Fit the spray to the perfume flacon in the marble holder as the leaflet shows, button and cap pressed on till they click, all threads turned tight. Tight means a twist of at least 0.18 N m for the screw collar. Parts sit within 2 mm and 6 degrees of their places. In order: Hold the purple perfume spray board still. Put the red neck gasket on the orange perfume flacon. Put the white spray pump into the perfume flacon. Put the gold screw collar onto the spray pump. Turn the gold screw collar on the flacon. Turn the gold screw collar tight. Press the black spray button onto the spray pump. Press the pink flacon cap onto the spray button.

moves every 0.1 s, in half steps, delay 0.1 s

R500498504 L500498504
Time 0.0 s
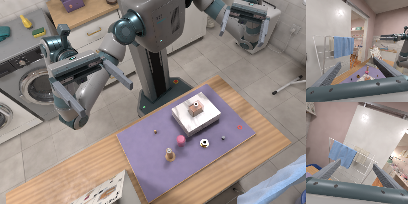C556 R460588311569507428432472432128e388662347 L561618385462507408409479536128e611691469

R500494504 L500496504
R500486504e500490500 L500488504e498490500
R500474504e502480500 L500476504e498480500
R500462504e502468500 L500462504e498466502
R500452504e502458500 L500452504e498456500
R500442504e498446500 L500442502e502446498
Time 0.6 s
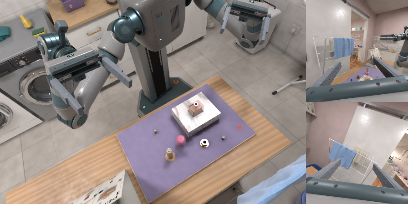C556 R460584311569507428432472432128e388659347 L561615385462507408409479536128e611688469

R500432504e494434498 L500434502e504436492
R500436504e496438498 L500438502e504440494
R500442504e498444500 L500442504e502446496
R500448504e500452500 L500446504e500450500
R500446504e500450500 L500446504e500450500
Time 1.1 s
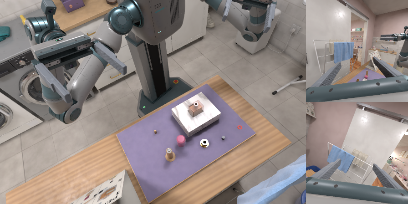C556 R460572311569507428432472432128e387645347 L561602385462507408409479536128e612675468

R500448504e502452500 L500448504e498452502
R500446504e502452500 L500448504e498452502
R500446504e502450500 L500446504e498450500
R500444504e500448500 L500444504e500448500
R500444504e500448500 L500444504e500448498
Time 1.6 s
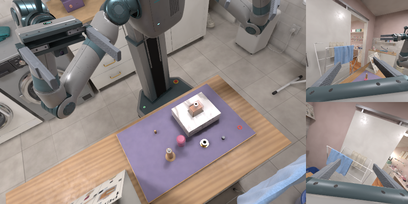C556 R460560311569507428432472432128e387634347 L561591385462507408409479536128e612663468

R500446504e502452500 L500448504e498452502
R500444504e502450500 L500446504e498450500
R500446504e504452500 L500448504e498452502
R500446504e502450500 L500446504e498450500
R500448504e502452500 L500448504e498452502
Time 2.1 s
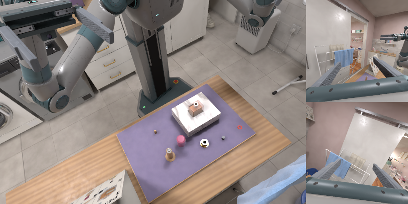C556 R460548311569507428432472432128e387622347 L561579385462507408409479536128e612652468

R500444504e500448500 L500444504e500448500
R500444506e502450500 L500446504e498450500
R500448506e504454500 L500448504e498452502
R500456506e508464502 L500458504e494460508
R500468504e508474502 L500468504e494470508
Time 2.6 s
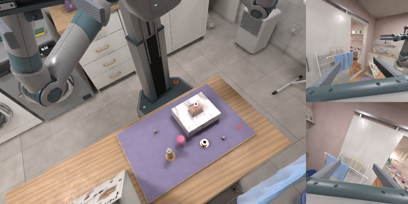C556 R460537311569507428432472432128e387611347 L561567385462507408409479536128e612640468

R500480504 L500480504
hold
hold
R502496504
R512512505502500502500
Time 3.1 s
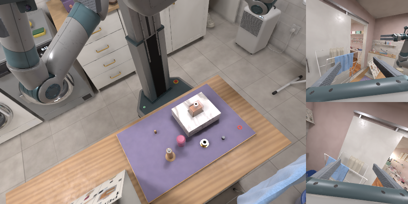C556 R460533311569507428432472432128e388607347 L561563385462507408409479536128e611636469

R524532509506500506492
R545560514513498511500
R561582517519496515495
R571598518521496517500
R573606518523496519494
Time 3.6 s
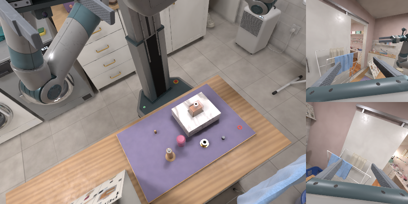C556 R467542312569516430434473429115e388609347 L561563385462507408409479536128e611636469

R575608520523498519500
R575608520523496519494 L500498504
R575608520523496519500
R575608522523496521495
R575608522523496521500e533494478
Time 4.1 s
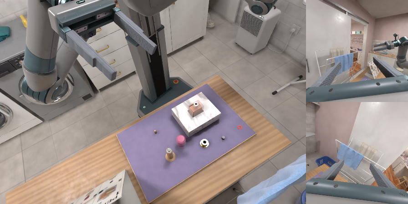C556 R483567315567537436440477424103e388609347 L561563385462507408409479536128e611636469

R575608522521496521494
R577608522521496521500
R575608522521496521494
R575606522521496521500
R573604522521496521495e583534478
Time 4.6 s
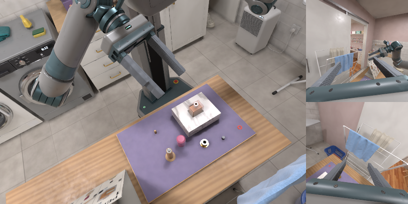C556 R500591319561557445445481419086e399610342 L561563385462507408409479536128e611636469

R573604522521496521500e581528480
R573606522521496521494e569516482
R573606522521496521500e571520486
R571606522521496521494e578522490
R571604522519496523500e575516488
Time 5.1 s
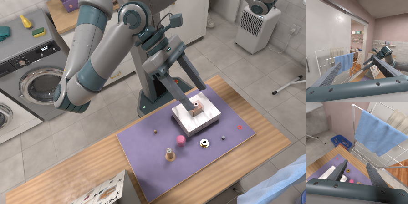C556 R516616323551575458450486415075e415615337 L561563385462507408409479536128e611636469

R571604522519498523495e578516490
R571604520519498523500
R571604520519498521494
R571604522517496521500
R571602522517496521495
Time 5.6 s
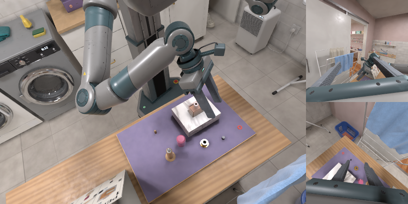C556 R532640327538588471453491412058e433621336 L561563385462507408409479536128e611636469

R571602522517496523500e590512505
R571602520517496523494e590504505
R569602520517496523500
R569602520517498523494
R569600520517498523500
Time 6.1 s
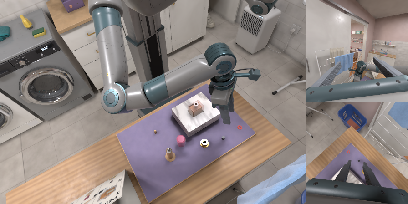C556 R548663331521596485457495410047e453625338 L561563385462507408409479536128e611636469

R569598520515498523496
R563590519513496521500
R555578517511498517500
R541556512509498512500
R526538509504500508500
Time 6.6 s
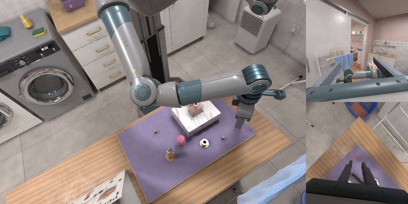C556 R563685335504600497460499409037e476627345 L561563385462507408409479536128e611636469

R512520505502500504500
R504508504
hold
hold
hold
hold
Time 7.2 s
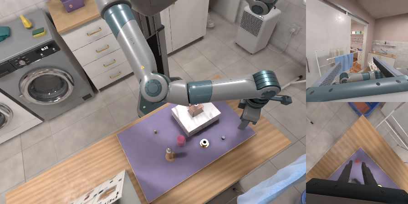C556 R567690336500600500460500408037e483627348 L561563385462507408409479536128e611636469

hold
hold
hold
R496496502
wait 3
R496512500
R496528500
R496538500
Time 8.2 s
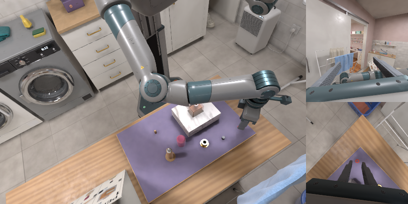C556 R567690336500600500460500408037e482628348 L561563385462507408409479536128e611636469

R498538500500498498500
R498532500
R498524500
R498514500
hold
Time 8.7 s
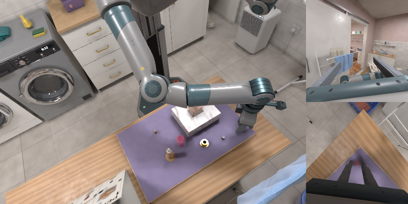C556 R566698336500600500460500408037e482630350 L561563385462507408409479536128e611636469

R498502502
hold
R498502502500500500463
hold
hold
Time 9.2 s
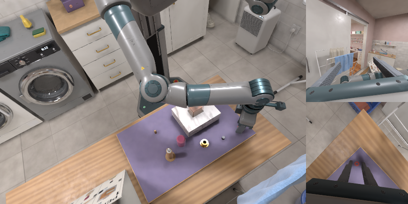C556 R566699336500600500460500408035e482630350 L561563385462507408409479536128e611636469

hold
hold
hold
R496482502
R496460502
R496430502
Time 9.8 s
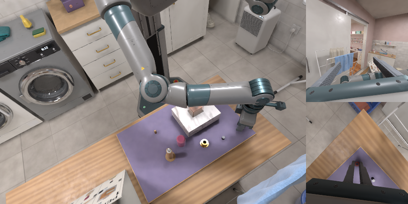C556 R566698336500600500460500408017e482630350 L561563385462507408409479536128e611636469

R494412504e503472484
R490400507e503470482
R482400509e499466478
R471400512500502502500e484448463
R457404516500504502500e467426448
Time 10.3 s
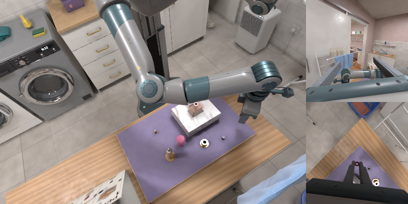C556 R564678337501600499460500408017e480625345 L561563385462507408409479536128e611636469

R431418528502506500500e439418439
R406436539502508500500e415422440
R384460546504510502500e400452455
R376478550504510502500e396464465
R373492553504510502500e395474475
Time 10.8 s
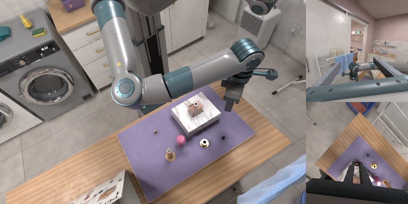C556 R547664344501600499455499411017e465610333 L561563385462507408409479536128e611636469

R377500552502510502500e395484483
R386506548502510502500e404496493
R400512543502508502500
R424512532502506502500
R447512523502504502500
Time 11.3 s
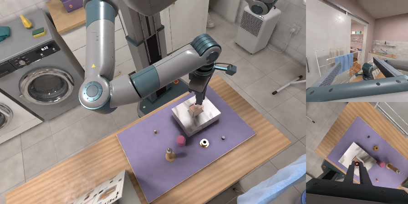C556 R522664353501600499449500414017e442607330 L561563385462507408409479536128e611636469

R471508514
hold
hold
hold
hold
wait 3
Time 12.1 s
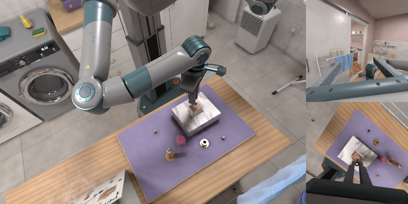C556 R517666355500600500448500414017e436608331 L561563385462507408409479536128e611636469

hold
R500498504
hold
R500498504
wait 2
R508502496
R516508491
R518512491
R514516493
R506516498
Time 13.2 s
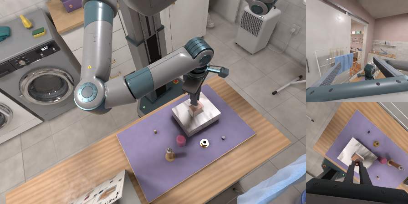C556 R519667354500600500448500414017e438609331 L561563385462507408409479536128e611636469

R502516500
R498510502
hold
hold
hold
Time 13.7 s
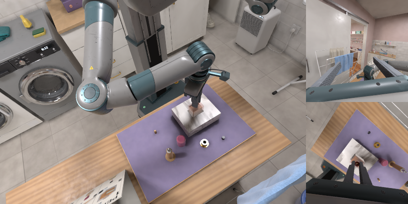C556 R520670354500600500448500414017e438610331 L561563385462507408409479536128e611636469

R500498502500500500516
hold
hold
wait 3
R496482498
R489468491498502498500
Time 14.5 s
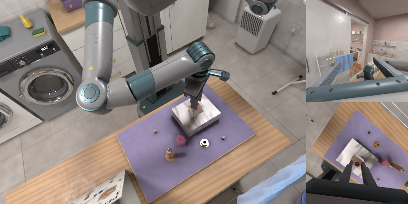C556 R520670354500600500448500414033e438610331 L561563385462507408409479536128e611636469

R472462465494508492500
R455470440489514483500
R438484417481520473500
R429498404476526467497
R427506398470530465500
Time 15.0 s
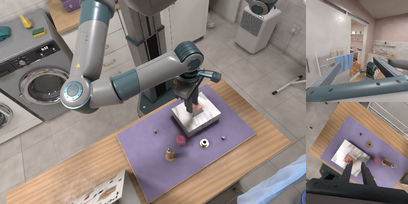C556 R514665344509599494442500418033e425605331 L561563385462507408409479536128e611636469

R427506396468532464500
R429506398466530466500
R429504398464530468500e382464548
R433504407467528472500e408466543
R440502421471524477500
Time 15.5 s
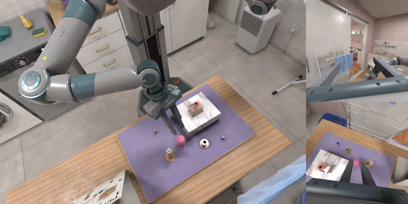C556 R497666321529590467425500434030e393599341 L561563385462507408409479536128e611636469

R455500440477518483500
R470500459483512489500
R485498479
R494498492
R498498500498502498500
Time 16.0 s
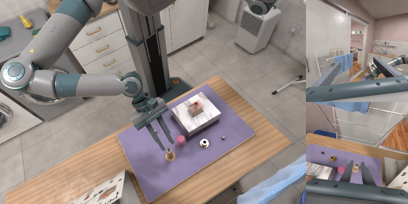C556 R488667308534579449417500444030e382595347 L561563385462507408409479536128e611636469

hold
hold
hold
hold
R506510498
R510524491
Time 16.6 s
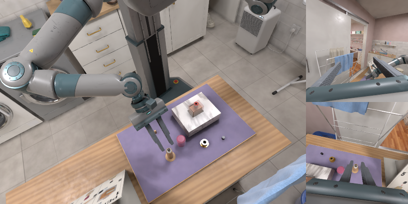C556 R488667307535578448417501445030e382595347 L561563385462507408409479536128e611636469

R512536491
R508538496
R504534500
R502526502
R500516504
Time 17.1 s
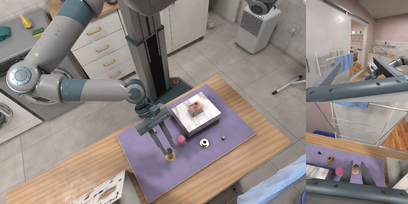C556 R489674306534578449417501445030e384599346 L561563385462507408409479536128e611636469

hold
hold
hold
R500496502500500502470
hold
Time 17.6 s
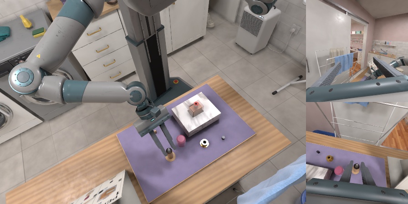C556 R489677306534578448417500445030e385600346 L561563385462507408409479536128e611636469

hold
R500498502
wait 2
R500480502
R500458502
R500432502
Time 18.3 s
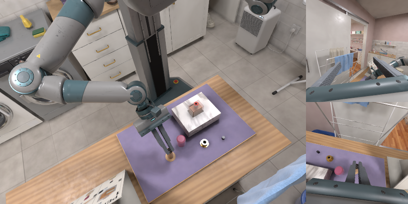C556 R489675306534579449417500445010e385600346 L561563385462507408409479536128e611636469

R500416504
R500406506
R504404508500498500500
R517416527500492500500e502474492
R537432552500484500500e509486488
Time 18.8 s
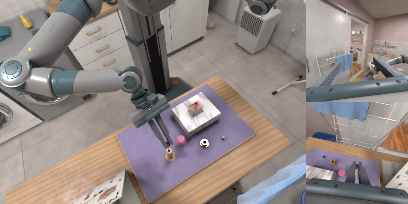C556 R490657306534579449417500444011e383593346 L561563385462507408409479536128e611636469

R556452581500468500500e517494485
R569468599500454500500
R578478610500444500500
R578484614500440500500
R569486605500446498500
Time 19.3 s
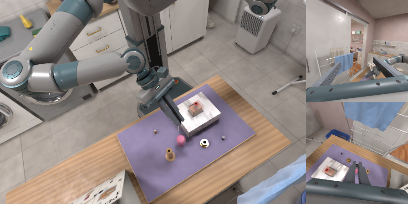C556 R503648325547579460437499423011e386592343 L561563385462507408409479536128e611636469

R561488591500452498500
R544490570502464500500
R531492550502474500500
R518494529
hold
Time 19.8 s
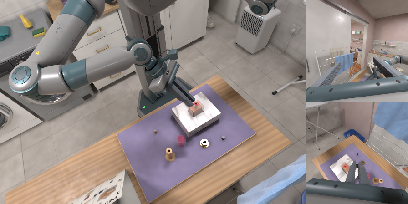C556 R514646341557579477462500407011e392595340 L561563385462507408409479536128e611636469

R502498506
hold
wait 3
R511498517498500498500
R522500535
R533502550498500498500e547528482
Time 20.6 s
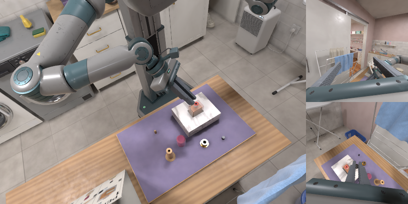C556 R515646343558578477463500407011e393596340 L561563385462507408409479536128e611636469

R535504554498500498500e555534483
R528502543
R517504527
hold
hold
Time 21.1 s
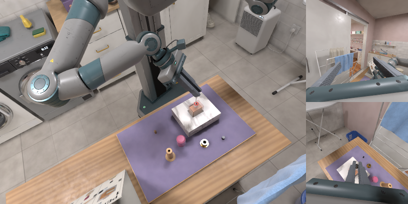C556 R521648351559577476463499407011e402602337 L561563385462507408409479536128e611636469

hold
hold
hold
R502498508500486498500
R505498512500474498500
R505498514500468498500
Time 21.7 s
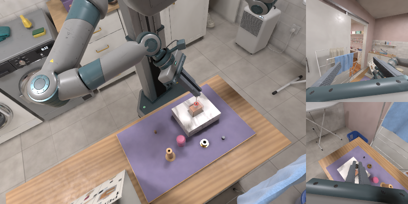C556 R522648352560577479467500406011e402602337 L561563385462507408409479536128e611636469

R503496512500470498500
R502496508502478498500
hold
R500498504
hold
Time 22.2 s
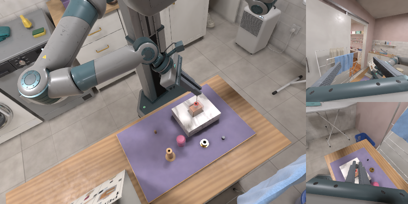C556 R522648353564576490484501401011e397599338 L561563385462507408409479536128e611636469

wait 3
R500500504
hold
hold
R500498504
hold
hold
R500506504498500502500
R500518502
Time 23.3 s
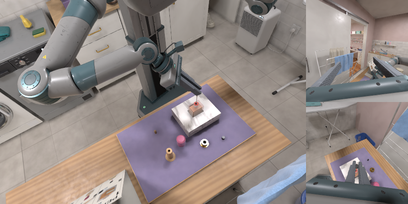C556 R522648353564577490484501401011e397599338 L561563385462507408409479536128e611636469

R500532502
R500542502
R498548504
R498548504
R500542504
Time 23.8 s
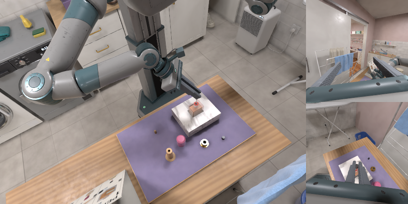C556 R522655353563577490484500401011e397602339 L561563385462507408409479536128e611636469

R500538504
R500534504e504512502
R500532502
R500526502
R500522504
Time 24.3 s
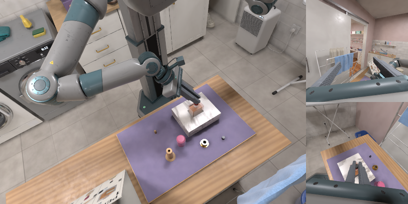C556 R522664353563577490484500401011e397606341 L561563385462507408409479536128e611636469

hold
hold
hold
hold
R500498502500500500515
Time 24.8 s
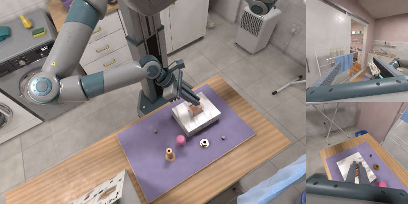C556 R522667354563577490484500401011e397607341 L561563385462507408409479536128e611636469

hold
hold
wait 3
R500480504
R500460500
R503440488498496502500
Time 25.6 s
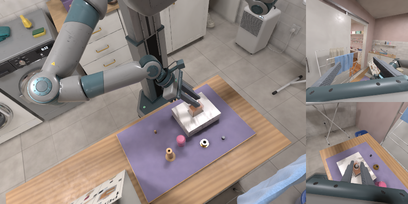C556 R522667354563577490484500401026e397607341 L561563385462507408409479536128e611636469

R507434474500486506504
R510448459499466514500
R512464451499448520500
R513482447499434524504
R511498443497426526500
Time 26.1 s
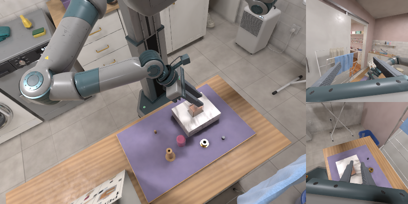C556 R523656347558581499501499400030e400598337 L561563385462507408409479536128e611636469

R511514441493420528503
R507534444487414529500
R505556446482408531504e621506470
R502574452475406529500e625508476
R500584456471404526503
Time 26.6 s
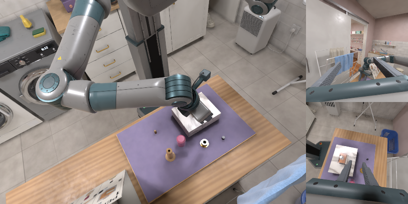C556 R525661333532592523558500419041e419596330 L561563385462507408409479536128e611636469

R498588460467404522500
R496590460465404516503
R498584464465412512500
R500576468466422508500
R503558476474440503500
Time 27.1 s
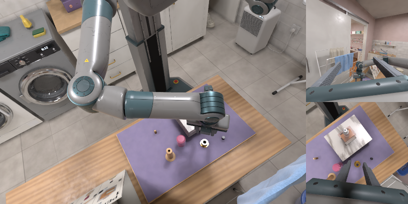C556 R525680324504599513598500478047e440600328 L561563385462507408409479536128e611636469

R501540484482458501500
R499520490488476499500
R500508498
hold
hold
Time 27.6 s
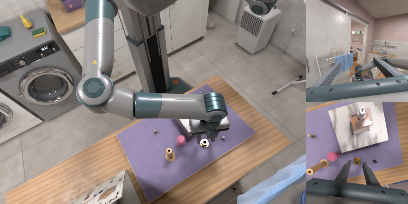C556 R526688320500600500600500509047e443602328 L561563385462507408409479536128e611636469

hold
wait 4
R500496500
hold
hold
hold
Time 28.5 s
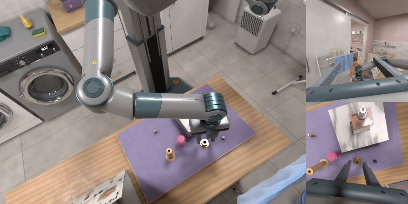C556 R526688319500600500600500509047e443602328 L561563385462507408409479536128e611636469

R500512502
R500526502
R498538502
R500538502
R500530502500500500500
R500522500
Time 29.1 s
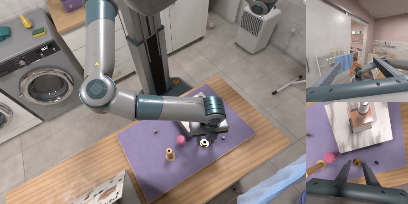C556 R526694319500600500600500509047e444605329 L561563385462507408409479536128e611636469

R498512500
R498506502
hold
hold
R500496502500500500460
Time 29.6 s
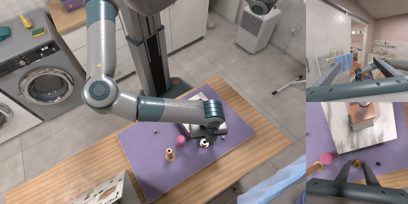C556 R526698319500600500600500509047e444606330 L561563385462507408409479536128e611636469

R500496502500500500460
R500496502500500500460
R500498502500500500490
R500498502500500500490
R500498502500500500490
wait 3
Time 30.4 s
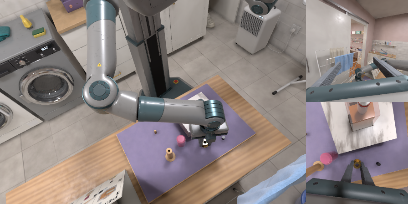C556 R526698319500600500600500509026e444606330 L561563385462507408409479536128e611636469

hold
R498478504
R498456508500498500500
R497432518500488500500
R496424534500474500500
R495420550500446500500
R493422560500418500500
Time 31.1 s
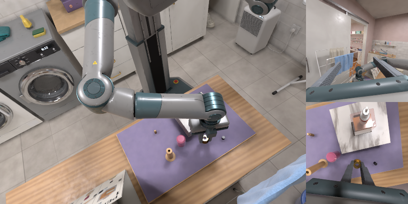C556 R526688322501600500599499516026e442602328 L561563385462507408409479536128e611636469

R493424564500400502500
R494428568500394502500
R494430570500394502500e508458492
R492430571502396502500e506456492
R491434565502404502500e510462493
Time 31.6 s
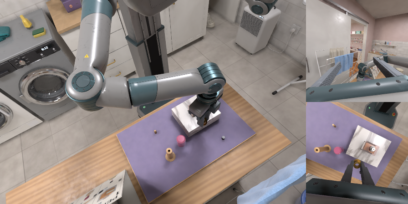C556 R524672335501600500565500576026e440593326 L561563385462507408409479536128e611636469

R493442558502414502500e512470495
R494456544500434500500e512476497
R498470532500454500500
R497484518500476500500
hold
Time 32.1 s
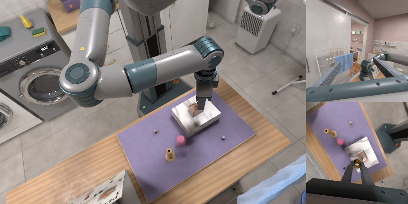C556 R523661347500600500510500600026e441586325 L561563385462507408409479536128e611636469

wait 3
R500498502500500500500
hold
hold
R493500518
R486504535
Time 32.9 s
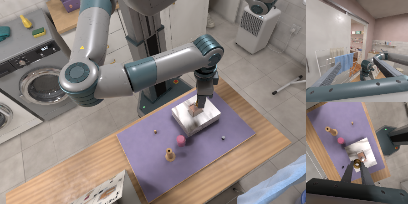C556 R523660347500600500505500600026e441586325 L561563385462507408409479536128e611636469

R484516541
R488528535
R493534520
R497534510
R498528504
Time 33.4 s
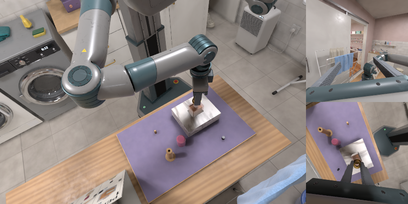C556 R521665354500600500505500600026e441589326 L561563385462507408409479536128e611636469

R498522502500504500500
R498514502500522500500
R500508502500546500500
R500502502500578500500
R500502502500602500500
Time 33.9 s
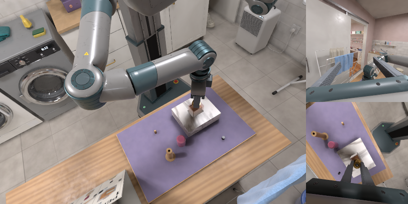C556 R521669354500600500523500597026e441592326 L561563385462507408409479536128e611636469

R498504502500622500500
R498504502500628500500e496516502
R496506502500622500500
R498506502502606500500
R498506504502570500500
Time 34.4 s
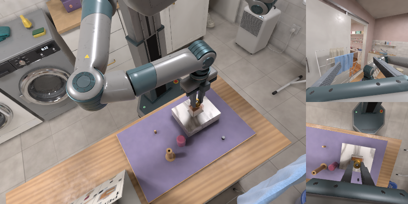C556 R520669353500600500590500543026e440595327 L561563385462507408409479536128e611636469

hold
R498506504500510500500
hold
hold
R498506504500530500500
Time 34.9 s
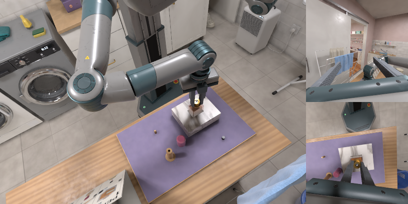C556 R520669353500600500598500521026e440596327 L561563385462507408409479536128e611636469

R498506504502564498500
R498508504502596498500
R498508504502614498500
R498508506500626500500
R498508506500630500500
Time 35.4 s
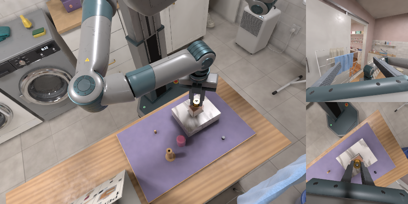C556 R520669353500600500593500464026e439599328 L561563385462507408409479536128e611636469

R500508506500630500500e500522506
R500502504500628498500
R500498506500616498500
R500498506500598498500
R500498504500564500500
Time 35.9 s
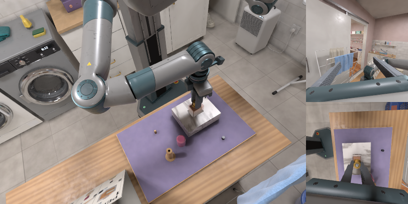C556 R520670354500600500524500403026e439604329 L561563385462507408409479536128e611636469

hold
hold
hold
hold
R500498504500530500507
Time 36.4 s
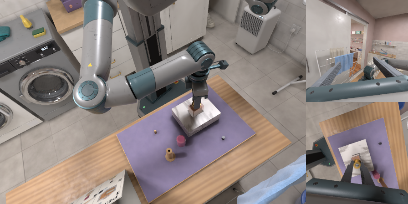C556 R520670354500600499504499400026e439605330 L561563385462507408409479536128e611636469

R500500504500564500500
R500500504500596498500
R500500504500614498500
R500500504502624498500e502522508
R502500504502628500500
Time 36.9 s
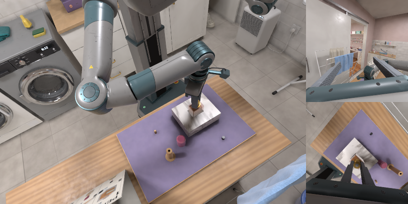C556 R520670354500600499448499415026e439609331 L561563385462507408409479536128e611636469

R502500504502628500500
R502498504500628500500
R502498504500628500500
R502498504500628500500
R502498504500628500500
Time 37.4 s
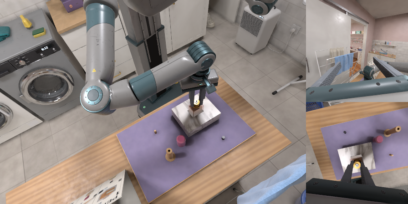C556 R520671354499600500400499495026e439614333 L561563385462507408409479536128e611636469

R500498504500626498500
R500498502500614498500
R500498502500592500516e503520510
R500498502500532500500
R500498502500468500500
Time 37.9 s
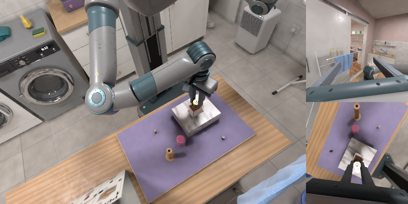C556 R521671354500600500430500572040e440620336 L561563385462507408409479536128e611636469

R500500502500414500500e499456480
R498500502500386500500e499442474
R498502500500374500500
R498502502500372500500
R498502502500370500500
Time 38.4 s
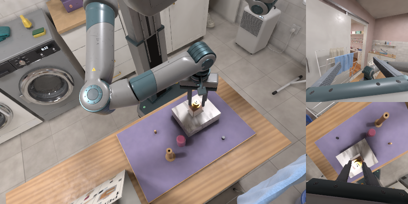C556 R521671354500600500401500510042e439613332 L561563385462507408409479536128e611636469

R498502502500370500500
R498502502500370500500
R498502502500372500500
R500500502500372500500
R498498502500370500500e501470490
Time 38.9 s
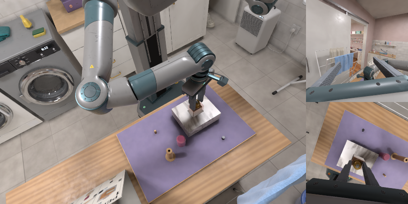C556 R520672354500600499437499422042e439608330 L561563385462507408409479536128e611636469

R500498502500370500500
R500498502500370500500
R500498502502370500500
R498498502502370500500
R500496502500370500500
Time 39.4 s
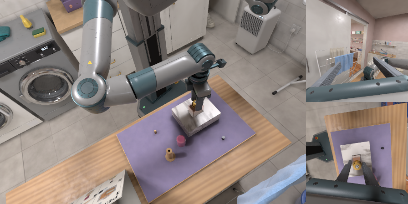C556 R520672354500600500531500405042e439602329 L561563385462507408409479536128e611636469

R498498504500370500500
R500498504500370500500e508476494
R500498502500372500500
R500498502500372500500
R498498502500370500500
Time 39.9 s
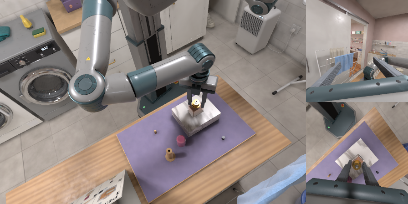C556 R520672354500600500597500474042e440597327 L561563385462507408409479536128e611636469

R498498502500370500500
R498498502500370500500
R500498502500370500500e510478495
R498498502500370500500
R500496502500370500500
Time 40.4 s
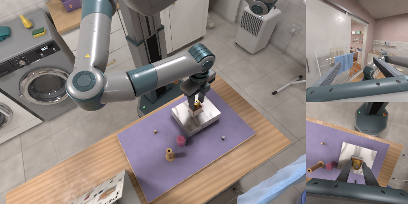C556 R520672354500600501574499567042e441594326 L561563385462507408409479536128e611636469

R500498502500374500500
R500498502498384500500
R498498502498406500487
R498498504500466500500
R498498504500532500500e504498500
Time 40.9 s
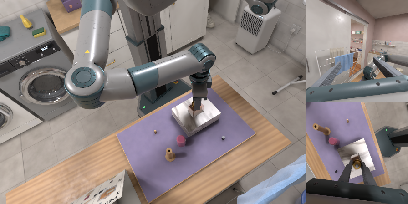C556 R520672354500600500498500600034e442590326 L561563385462507408409479536128e611636469

R500498504500586500500
R500498504500614500500
R500498504500626500500
R500498504500630500500
R500498504500630500500
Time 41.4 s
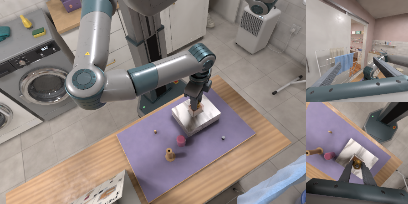C556 R520672354500600500562500578034e441591326 L561563385462507408409479536128e611636469

R500498504500630498500
R500498504500630498500e496518504
R500498502500630498500
R500498502500630498500
R500498502500630498500
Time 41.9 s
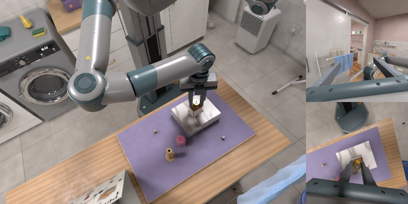C556 R520672354500600500600500490033e440596327 L561563385462507408409479536128e611636469

R500498504500630500500
R500498504500630500500
R500498504500630500500e500518504
R500498504500630498500
R500498504500630498500
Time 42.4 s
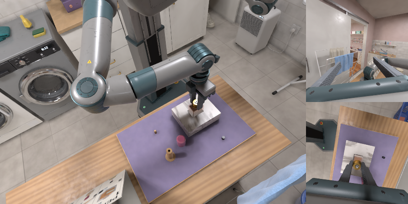C556 R520672354500600500546500411033e440601328 L561563385462507408409479536128e611636469

R500498504500630498500
R500498504502630500500
R500498504502630500500
R500498504502630500500e502522508
R500498504500628500500
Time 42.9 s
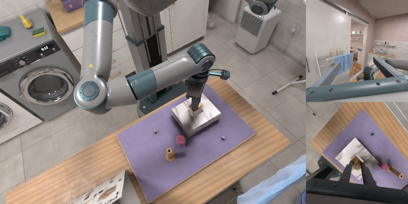C556 R520672354500600500450500413033e439606330 L561563385462507408409479536128e611636469

R500498504500628500500
R500498504500630500500
R500498504500630498500
R500498504500630498500e503526510
R500498504500630500500
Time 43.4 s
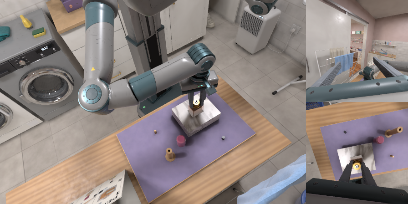C556 R520672354500600499400500494033e439612332 L561563385462507408409479536128e611636469

R500498504500628500500
R500500504500616500500
R500500504500598500500
R500498504500564500500
hold
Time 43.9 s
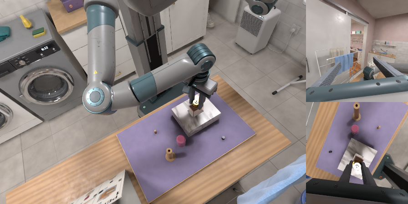C556 R520672354499600499431500573033e439617334 L561563385462507408409479536128e611636469

hold
hold
hold
R500498504502470498510
R500498504502436500500e500482492
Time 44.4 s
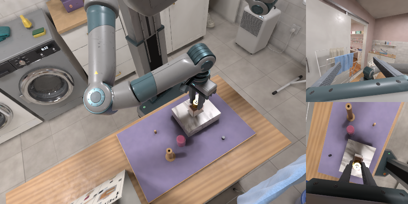C556 R520672354499600500437500578033e439619335 L561563385462507408409479536128e611636469

R500498504500402500500
R500498502500384500500
R498500502500374500500
R500498502500372500500
R500498502500370500500e501466486
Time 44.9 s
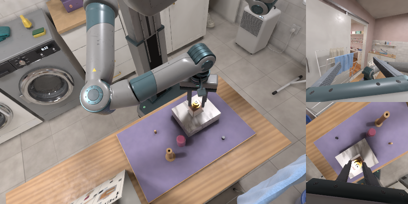C556 R520673354499600500401499510043e439614333 L561563385462507408409479536128e611636469

R500498502500370500500
R498498502500370500500
R498498502502370500500
R498496502502370500500
R500498502500370500500
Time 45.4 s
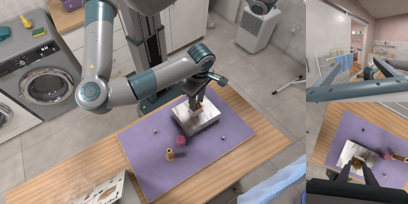C556 R520673354500600500437499422043e439607330 L561563385462507408409479536128e611636469

R500498502500370500500
R500498502500370500500
R500498502500372500500
R500498502500372500500e502474492
R498498504502370500500
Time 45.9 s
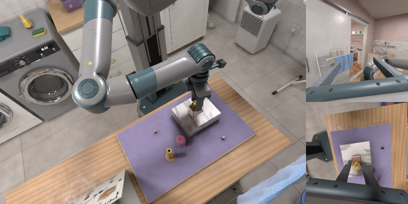C556 R520673354500600499531500405043e439603329 L561563385462507408409479536128e611636469

R498496502500370500500
R500498502500370500500
R500498502500370500500
R500498502500370500500
R500498502500370500500e508476494
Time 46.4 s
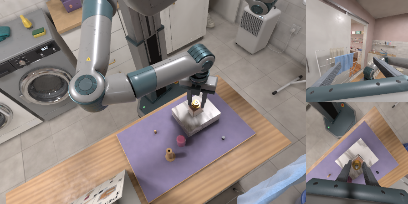C556 R520673354500600500597500474043e440598327 L561563385462507408409479536128e611636469

R498498502500372500500
R498498502500372500500
R498498502500370500500
R498496502500370500500
R498498502500370502500
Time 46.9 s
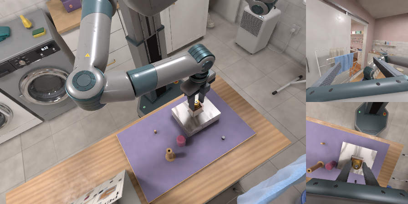C556 R520673354500600501575499567043e440593326 L561563385462507408409479536128e612636469

R500498502500372500500e510476495
R500498502500384500500
R500498502500406500487
R500498504498468500500
R498498502498532500500
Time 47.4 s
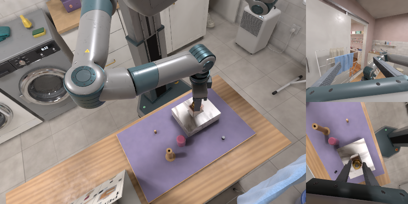C556 R520672354500600501498499600033e442589325 L561563385462507408409479536128e611636469

R498498504500586500500
R498498504500614500500
R500498504500626500500
R500498504500628500500
R500500504502630500500e498518504
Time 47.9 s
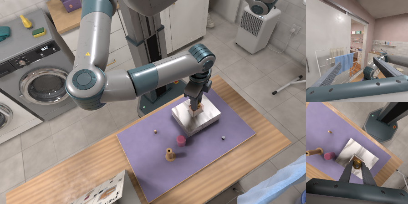C556 R520672354500600500563500578033e441592326 L561563385462507408409479536128e611636469

R500500504502630500500
R500500504500630500500
R500500504500630500500
R500500504500630498500
R500500504500630498500
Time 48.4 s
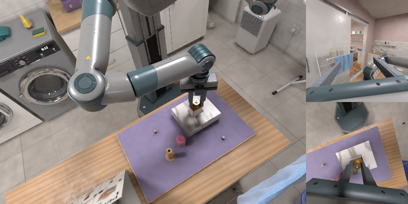C556 R520672354500600500599500490033e440596327 L561563385462507408409479536128e611636469

R500500504500630498500e498518504
R502500504500630500500
R502500504500630500500
R502500504500630500500
R500500504500630498500
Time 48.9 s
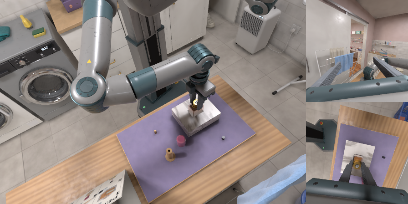C556 R520673354500600500546500411033e440600328 L561563385462507408409479536128e611636469

R500500504500630498500
R500500504500628498500
R502500504502628500500e502522508
R502500504502630500500
R502500504500630498500
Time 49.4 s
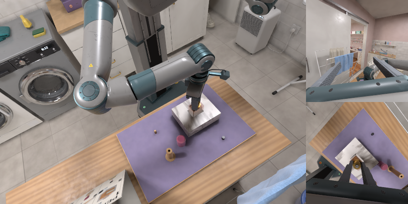C556 R520673354500600499451499413033e439606330 L561563385462507408409479536128e611636469

R500500502500630498500
R500500502500630498500
R500500502500630500500e502524508
R500498502500630500500
R500498502500630500500
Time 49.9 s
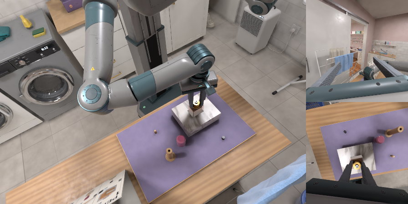C556 R520673354500600500400500494033e439612332 L561563385462507408409479536128e611636469

R500498502500628500500
R500498504500616500500
R500498504500598500500
R500498504500564500500
hold
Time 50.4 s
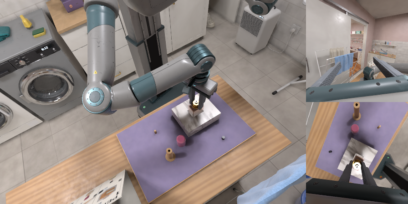C556 R520673354500600500431500573033e439618334 L561563385462507408409479536128e611636469

hold
hold
hold
R498498504500470500510
R498498504500436500500
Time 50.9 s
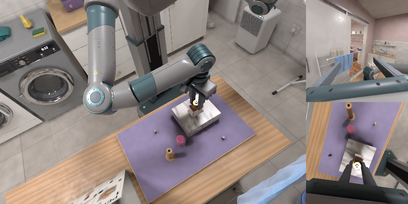C556 R520673354500600500437500577033e439619335 L561563385462507408409479536128e611636469

R498498502500402500500e501472488
R500498500500384500500
R500498500500376500500
R500498502500372500500
R500498502500370500500
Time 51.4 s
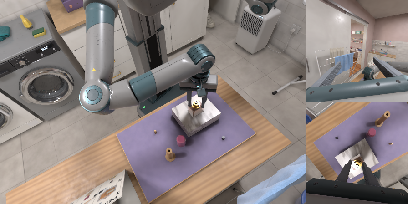C556 R520673354500600500401500510043e439614333 L561563385462507408409479536128e611636469

R500498502500370500500
R498498502500370500500
R498498502500370500500e501470490
R498498502500370500500
R500496502500370500500
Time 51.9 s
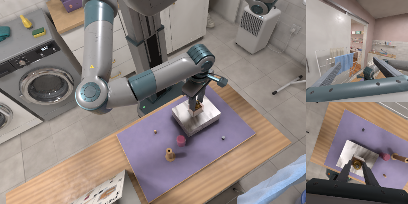C556 R520673354500600499437499422043e439608330 L561563385462507408409479536128e611636469

R500498504500372500500
R500498504500372500500
R500498502500370500500
R500498502500370500500
R500498502500370500500e506474492
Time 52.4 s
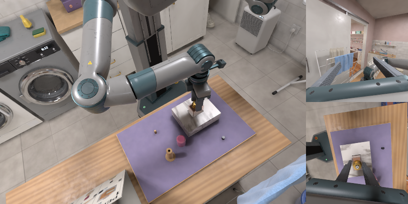C556 R520673354500600500531499405043e439603329 L561563385462507408409479536128e611636469

R498498502500370500500
R498496502500370500500
R498496502500370500500
R500498502500370500500
R500498502500374502500
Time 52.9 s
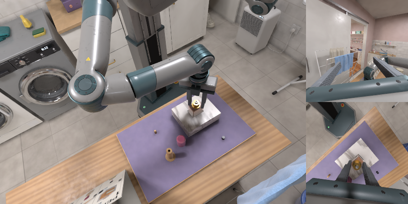C556 R520673354501600500597499474043e440598327 L561563385462507408409479536128e611636469

R498500502500384502500
R500498502500406500487e508480496
R500498502500466500500
R500498504500532500500
R500498504500586500500
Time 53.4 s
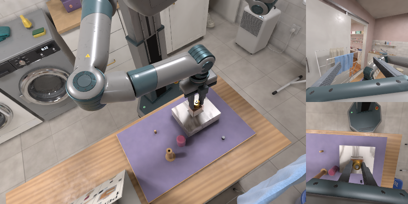C556 R520673354500600501593500537035e441594326 L561563385462507408409479536128e611636469

R500498502500614500500
R500498502500626500500
R500498502500630500500
R500498504500630500500
R500498504500630500500e498518504
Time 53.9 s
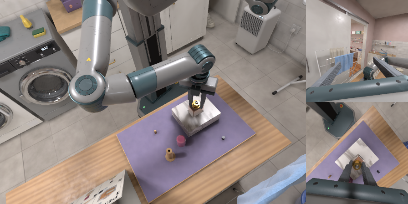C556 R520673354500600500588500452035e440598327 L561563385462507408409479536128e611636469

R498498504500630500500
R498498504500630500500
R498498504500630500500
R498498504500630500500
R500498504500630500500
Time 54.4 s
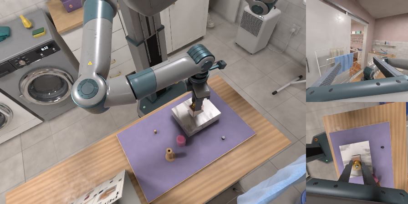C556 R520673354500600499508499400035e439603329 L561563385462507408409479536128e611636469

R500498504502630500500e502520506
R500498504502628500500
R500498504500628500500
R500498504500630500500
R500498504500630498500
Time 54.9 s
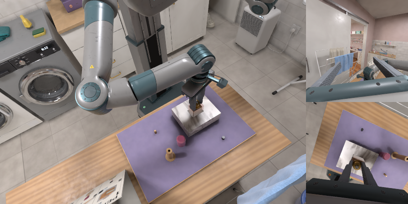C556 R520673354500600499421499438035e439608330 L561563385462507408409479536128e612636469

R500498504500630498500
R500498504500630498500
R500498504500630500500e503524510
R500498504500628500500
R500498504500616500500
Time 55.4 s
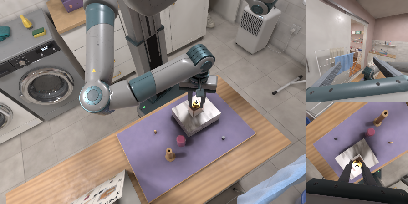C556 R520673354500600499406500533035e439614333 L561563385462507408409479536128e611636469

R500498504500600500500
R500498504500564500500
hold
hold
R500498504502502500500
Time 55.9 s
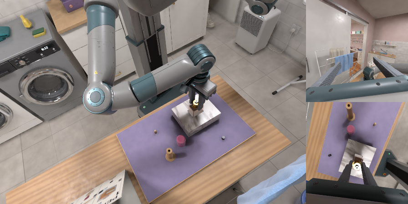C556 R520673354499600499437500578035e439618335 L561563385462507408409479536128e611636469

hold
hold
R500498504500472500510
R500498504500442500507
R500498502500414500500
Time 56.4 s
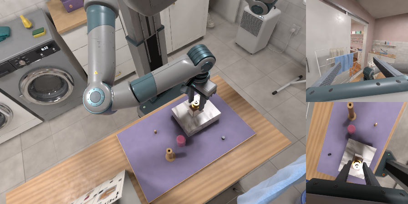C556 R520673354499600500431499572042e439618334 L561563385462507408409479536128e611636469

R500498500500398500500
R498498500500390500500
R500498502500386498500e499470488
R500498504500386500500
R500498504500384500500
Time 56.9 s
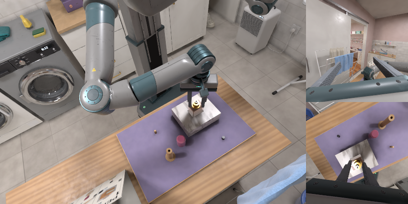C556 R520673354500600499400500502042e439613332 L561563385462507408409479536128e611636469

R498498502500384500500
R498498500500388500500
R498498502500398500500
R500498502500418500488
R500498502502474500500
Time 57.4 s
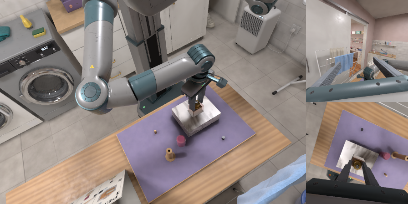C556 R520673354500600499432499427042e439608330 L561563385462507408409479536128e611636469

R500498504502536500500
R500498504500590500500e502514504
R500498504500616500500
R500498504500616500500
R500498504500606500500
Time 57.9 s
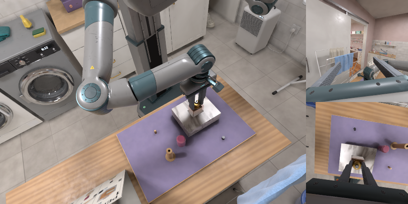C556 R520673354500600500409500459036e439609331 L561563385462507408409479536128e611636469

R500498502500590500500
R500498502498576500500
R500498502498562500500
R500498502500548500500
R500498502500530500500
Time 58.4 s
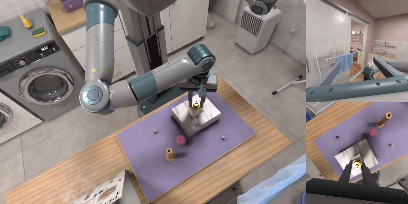C556 R520673354499600500402499520034e439614332 L561563385462507408409479536128e611636469

hold
hold
hold
R500498502500502498512
hold
hold
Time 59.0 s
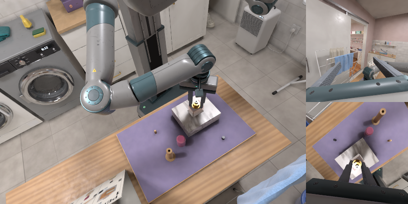C556 R520673354499600500404499528046e439614333 L561563385462507408409479536128e611636469

hold
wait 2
R500480504
R500458502
R502432500
R508418492498498502497e521446479
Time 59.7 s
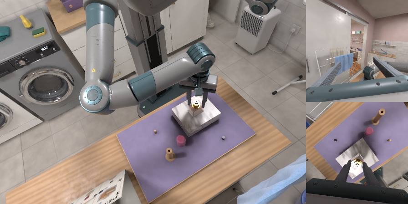C556 R520671354500600500404500529046e439613332 L561563385462507408409479536128e611636469

R526422469490484503500e541424474
R549438443482468505497e559414473
R566474421472452505500e567438485
R573508410464444504496e562468495
R570550416458438500500e542502504
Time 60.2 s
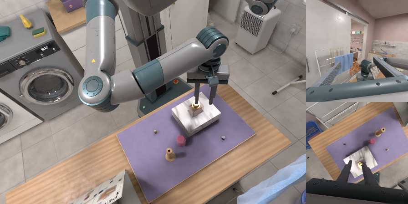C556 R528657345499600491401500514040e448599328 L561563385462507408409479536128e611636469

R560580429458436496496
R549602443457434490500
R542610456459436486500
R534606466463440484500
R529592472469448484497
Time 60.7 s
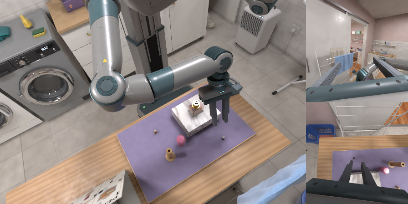C556 R541674329513592463406500466032e452604329 L561563385462507408409479536128e611636469

R521570481477460485500e466534510
R515548489483470489500
R508526498
R502512502496492496500
R500502502
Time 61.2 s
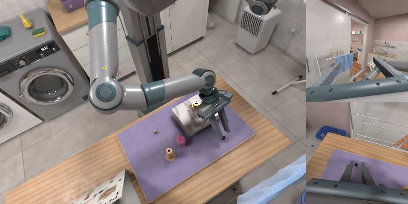C556 R546689325532583455419499441029e446611331 L561563385462507408409479536128e611636469

hold
hold
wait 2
R504508496
R508520492
R510530491
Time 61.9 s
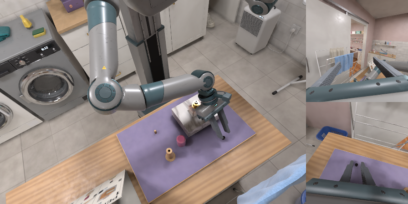C556 R546689325533583455420500440029e445611332 L561563385462507408409479536128e611636469

R506532494
R504526498
R500520500
R500510502
hold
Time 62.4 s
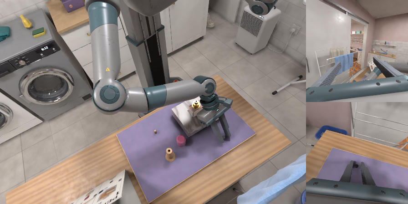C556 R548696323533583455420500440029e446615333 L561563385462507408409479536128e611636469

hold
R500498502500500500471
hold
hold
hold
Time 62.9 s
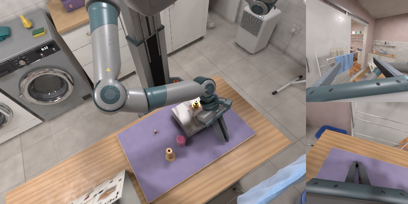C556 R548697323533583455420500440012e447615333 L561563385462507408409479536128e611636469

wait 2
R498478502
R498454502e499474490
R498426502e497460484
R498410504e497452482
R494402506e495450482
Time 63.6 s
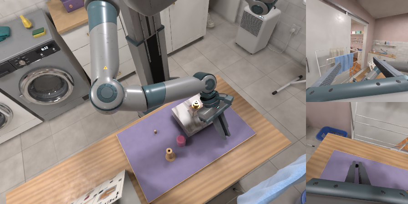C556 R548688323534583455420500440012e446612332 L561563385462507408409479536128e611636469

R493398510e493448482
R489398517500494500500
R485398525500486500500
R472402543500462500500
R457412566500440500500
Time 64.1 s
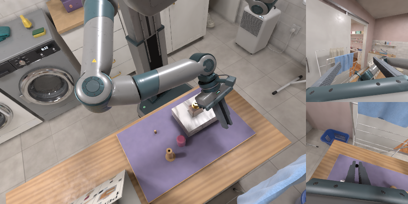C556 R546666326536583457423500436012e442600328 L561563385462507408409479536128e611636469

R441440591500424500500e388444500
R429470606502420500500e380452508
R427496608502424502500
R435508597502432500500
R450512577502448500500
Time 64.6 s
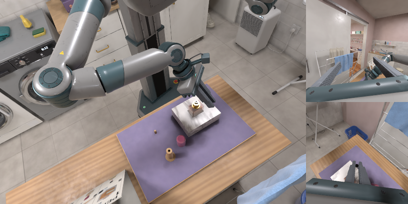C556 R532657346553583481468499405012e420589328 L561563385462507408409480536128e611636469

R465512554502462500500
R481508529
hold
R498500506
hold
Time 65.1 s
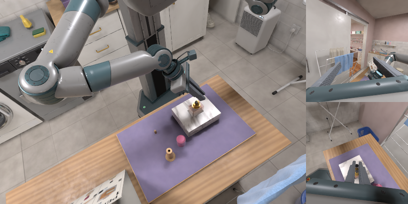C556 R526659354556583494489500401012e410588331 L561563385462507408409479536128e611636469

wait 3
R488500501
R476502497
R474504497
R480506499
R490510501
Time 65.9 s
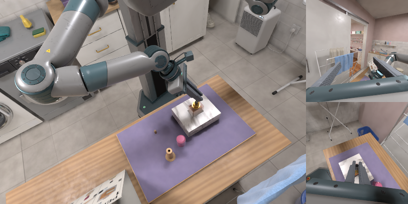C556 R523659354556583494489500401012e406588332 L561563385462507408409479536128e611636469

R496512502
R500514502
R500512504
hold
hold
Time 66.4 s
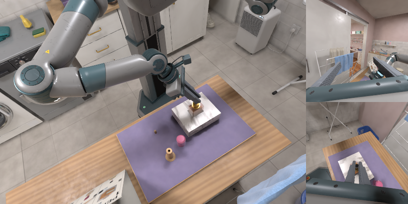C556 R522662353556583494489500401012e405589333 L561563385462507408409479536128e611636469

hold
hold
R500504502
R500508502e506500498
R500510504e508500498
R500508504
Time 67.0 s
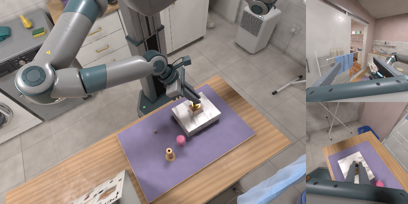C556 R522664353556583494489500401012e405589333 L561563385462507408409479536128e611636469

hold
hold
R500504502
R500502502
R500500502
R500500502500500502515
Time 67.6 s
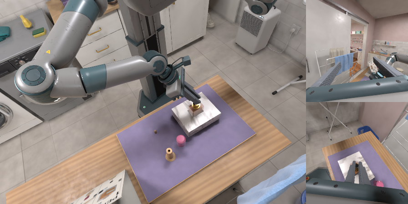C556 R522664353556583494489500401012e405589333 L561563385462507408409479536128e611636469

hold
R500498504
hold
hold
hold
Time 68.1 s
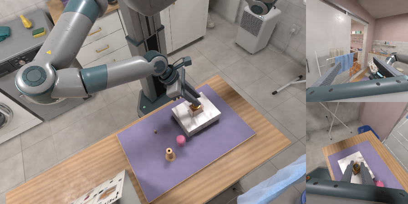C556 R522664353555583494489500401027e406589332 L561563385462507408409479536128e611636469

hold
R500480502
R498460498
R485442483500506498500
R470438463500514498506
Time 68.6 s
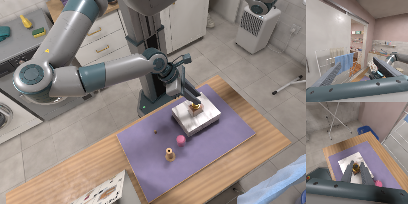C556 R522660353555583494489500401027e405588332 L561563385462507408409479536128e611636469

R452452432498530496500
R439476413498542496506
R435516405498552496500e445500527
R437552411498554496505e465510520
R448582425498556496500
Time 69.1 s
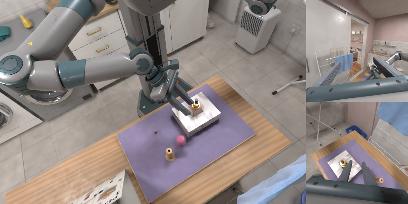C556 R510655336554581478462500407043e393583338 L561563385462507408409480536128e611636469

R455596438496554496504
R466596454496550496500
R472586465496544496500
R479566477496534498500
R485544485498524498500
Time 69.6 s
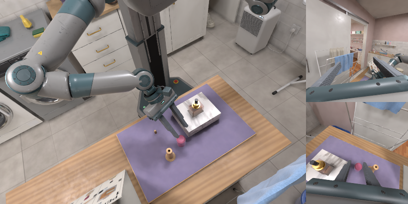C556 R502675324544579458431500428047e393592339 L561563385462507408409479536128e611636469

R494522492
R498508498
hold
hold
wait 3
R506508498
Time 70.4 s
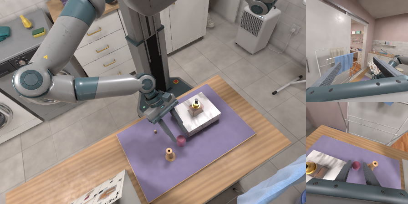C556 R500680322541579454425500433047e394596339 L561563385462507408409479536128e611636469

R512520493
R512534491
R510542493e528518493
R506544498e520522497
R504540502498500500500e509542510
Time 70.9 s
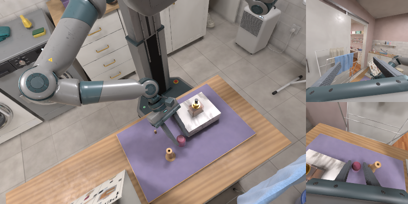C556 R502686320541579454425500433047e397599338 L561563385462507408409479536128e611636469

R500530504e495552520
R498522504e491550522
Re495530514
hold
R500498502
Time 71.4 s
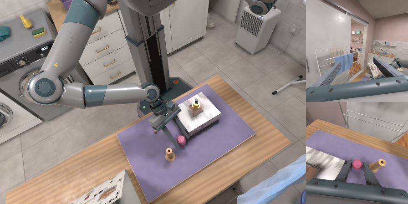C556 R502692320541579454425500434047e397607342 L561563385462507408409479536128e611636469

hold
R500498502500500500460
R500498502500500500460
R500498502500500500490
R500498504500500500490
R500498504500500500490
hold
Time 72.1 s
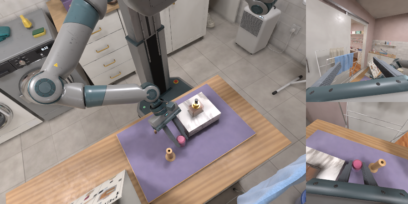C556 R502692320541579454425500434037e396608342 L561563385462507408409479536128e611636469

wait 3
R500478502
R500456502
R500426502
R500410504
R502400504
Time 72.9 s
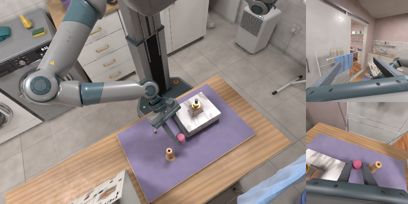C556 R502684320541579454425500434037e395605341 L561563385462507408409479536128e611636469

R502398506
R504400508500498500500
R505402510500492500500
R509410516500466500500
R513418521500438502500e453430512
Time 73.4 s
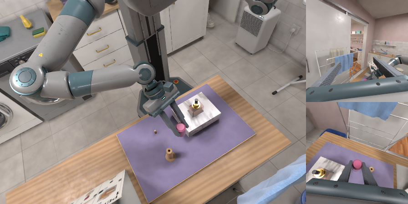C556 R503663321542579455427500431037e392596340 L561563385462507408409479536128e611636469

R520434537500420500500
R527450551500414498500
R531468564500414498500e490466503
R534488568500418498500
R533500566500424498500
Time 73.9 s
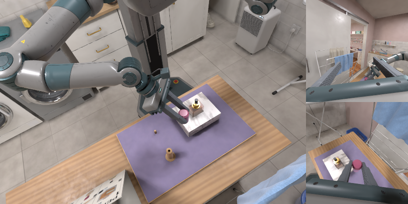C556 R508651331559579486478499402037e384584343 L561563385462507408409480536128e611636469

R525508555502440498500
R516508537502458498500
R507504522500478500500
hold
hold
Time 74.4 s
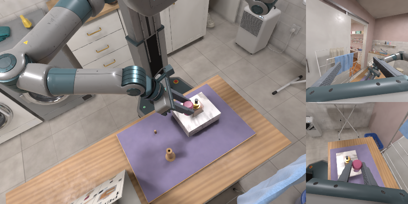C556 R512653339561579509514500401037e387584341 L561563385462507408409479536128e611636469

hold
hold
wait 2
R511500519
R524500537
R537500554
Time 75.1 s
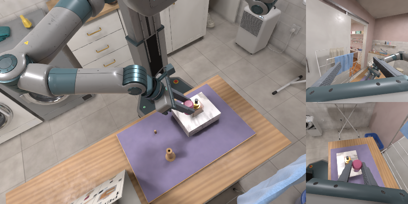C556 R513653341561579509514500401037e388584340 L561563385462507408409479536128e611636469

R543500562
R543504562
R535510554
R522524537
R511536519
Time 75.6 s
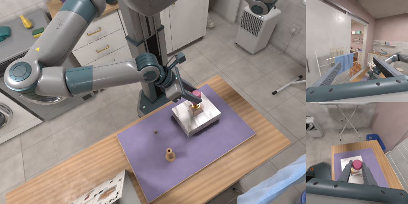C556 R522654352561579508514500401037e396589336 L561563385462507408409479536128e611636469

R502538508
R500532504500502500500
R500518502500512500500
R500510500500522500500
R500504500498532500500
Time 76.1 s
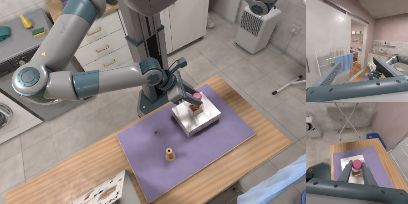C556 R522662354561579507511500401037e399593336 L561563385462507408409479536128e611636469

R500502500498536500500e510518499
R500500500498538500500
R500500500500538500500
R500502500500538498500
R500502500500534498500
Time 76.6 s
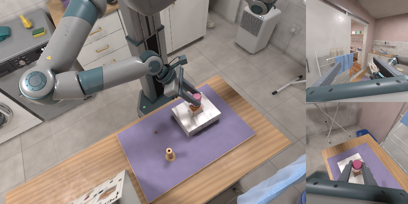C556 R522662353560579490483500401037e400597337 L561563385462507408409479536128e611636469

R500498500500522498500
R500498502
hold
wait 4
R500500504
hold
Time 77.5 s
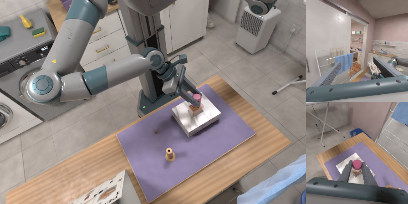C556 R522663353559579482471500404037e403602337 L561563385462507408409479536128e611636469

hold
hold
R500504502
R500512502
R500518502
R500516504
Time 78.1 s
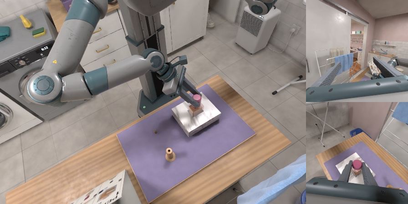C556 R522665353559579482471500404037e403602337 L561563385462507408409479536128e611636469

R500514504
R500516504500500502500
hold
hold
R502510502
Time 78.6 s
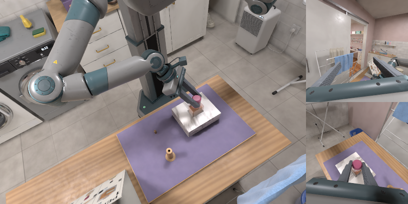C556 R522665353560578482471500404037e403603337 L561563385462507408409480536128e611636469

R500504502
R500502502
R500500502500500502515
hold
hold
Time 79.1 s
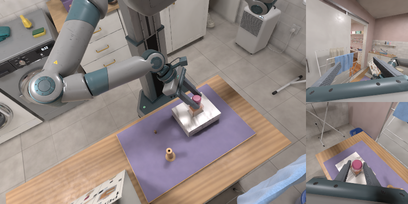C556 R522666353559579482471500404052e403603337 L561563385462507408409479536128e611636469

R500498504
hold
hold
hold
R500480502500500500503
R500458502500500500511e501476490
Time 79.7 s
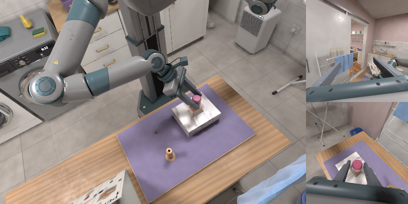C556 R522666353559579482471500404052e403603337 L561563385462507408409479536128e611636469

R500424502e505460486
R500402504500500500505e507452484
R500396504e507452486
R500404504e509456488
R500424504e507464490
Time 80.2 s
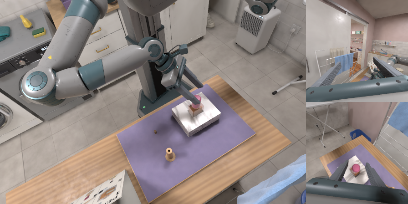C556 R522650353559579482471500404068e404596335 L561563385462507408409479536128e611636469

R500446504e506474492
R500470502e504486496
R500488502500500500503e504494498
hold
hold
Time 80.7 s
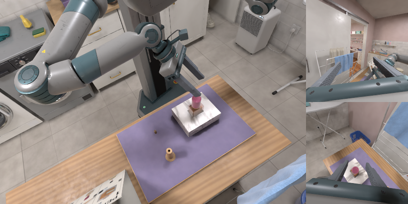C556 R522639353559579482471500404070e404590333 L561563385462507408409479536128e611636469

R500498504
hold
hold
hold
hold
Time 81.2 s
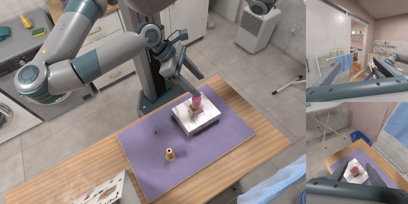C556 R522640353559579482471500404071e404590333 L561563385462507408409479536128e611636469

hold
hold
hold
hold
hold
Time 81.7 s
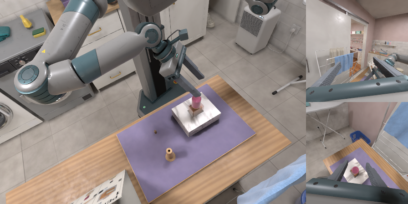C556 R522640353559579482471500404071e404590333 L561563385462507408409479536128e611636469

done
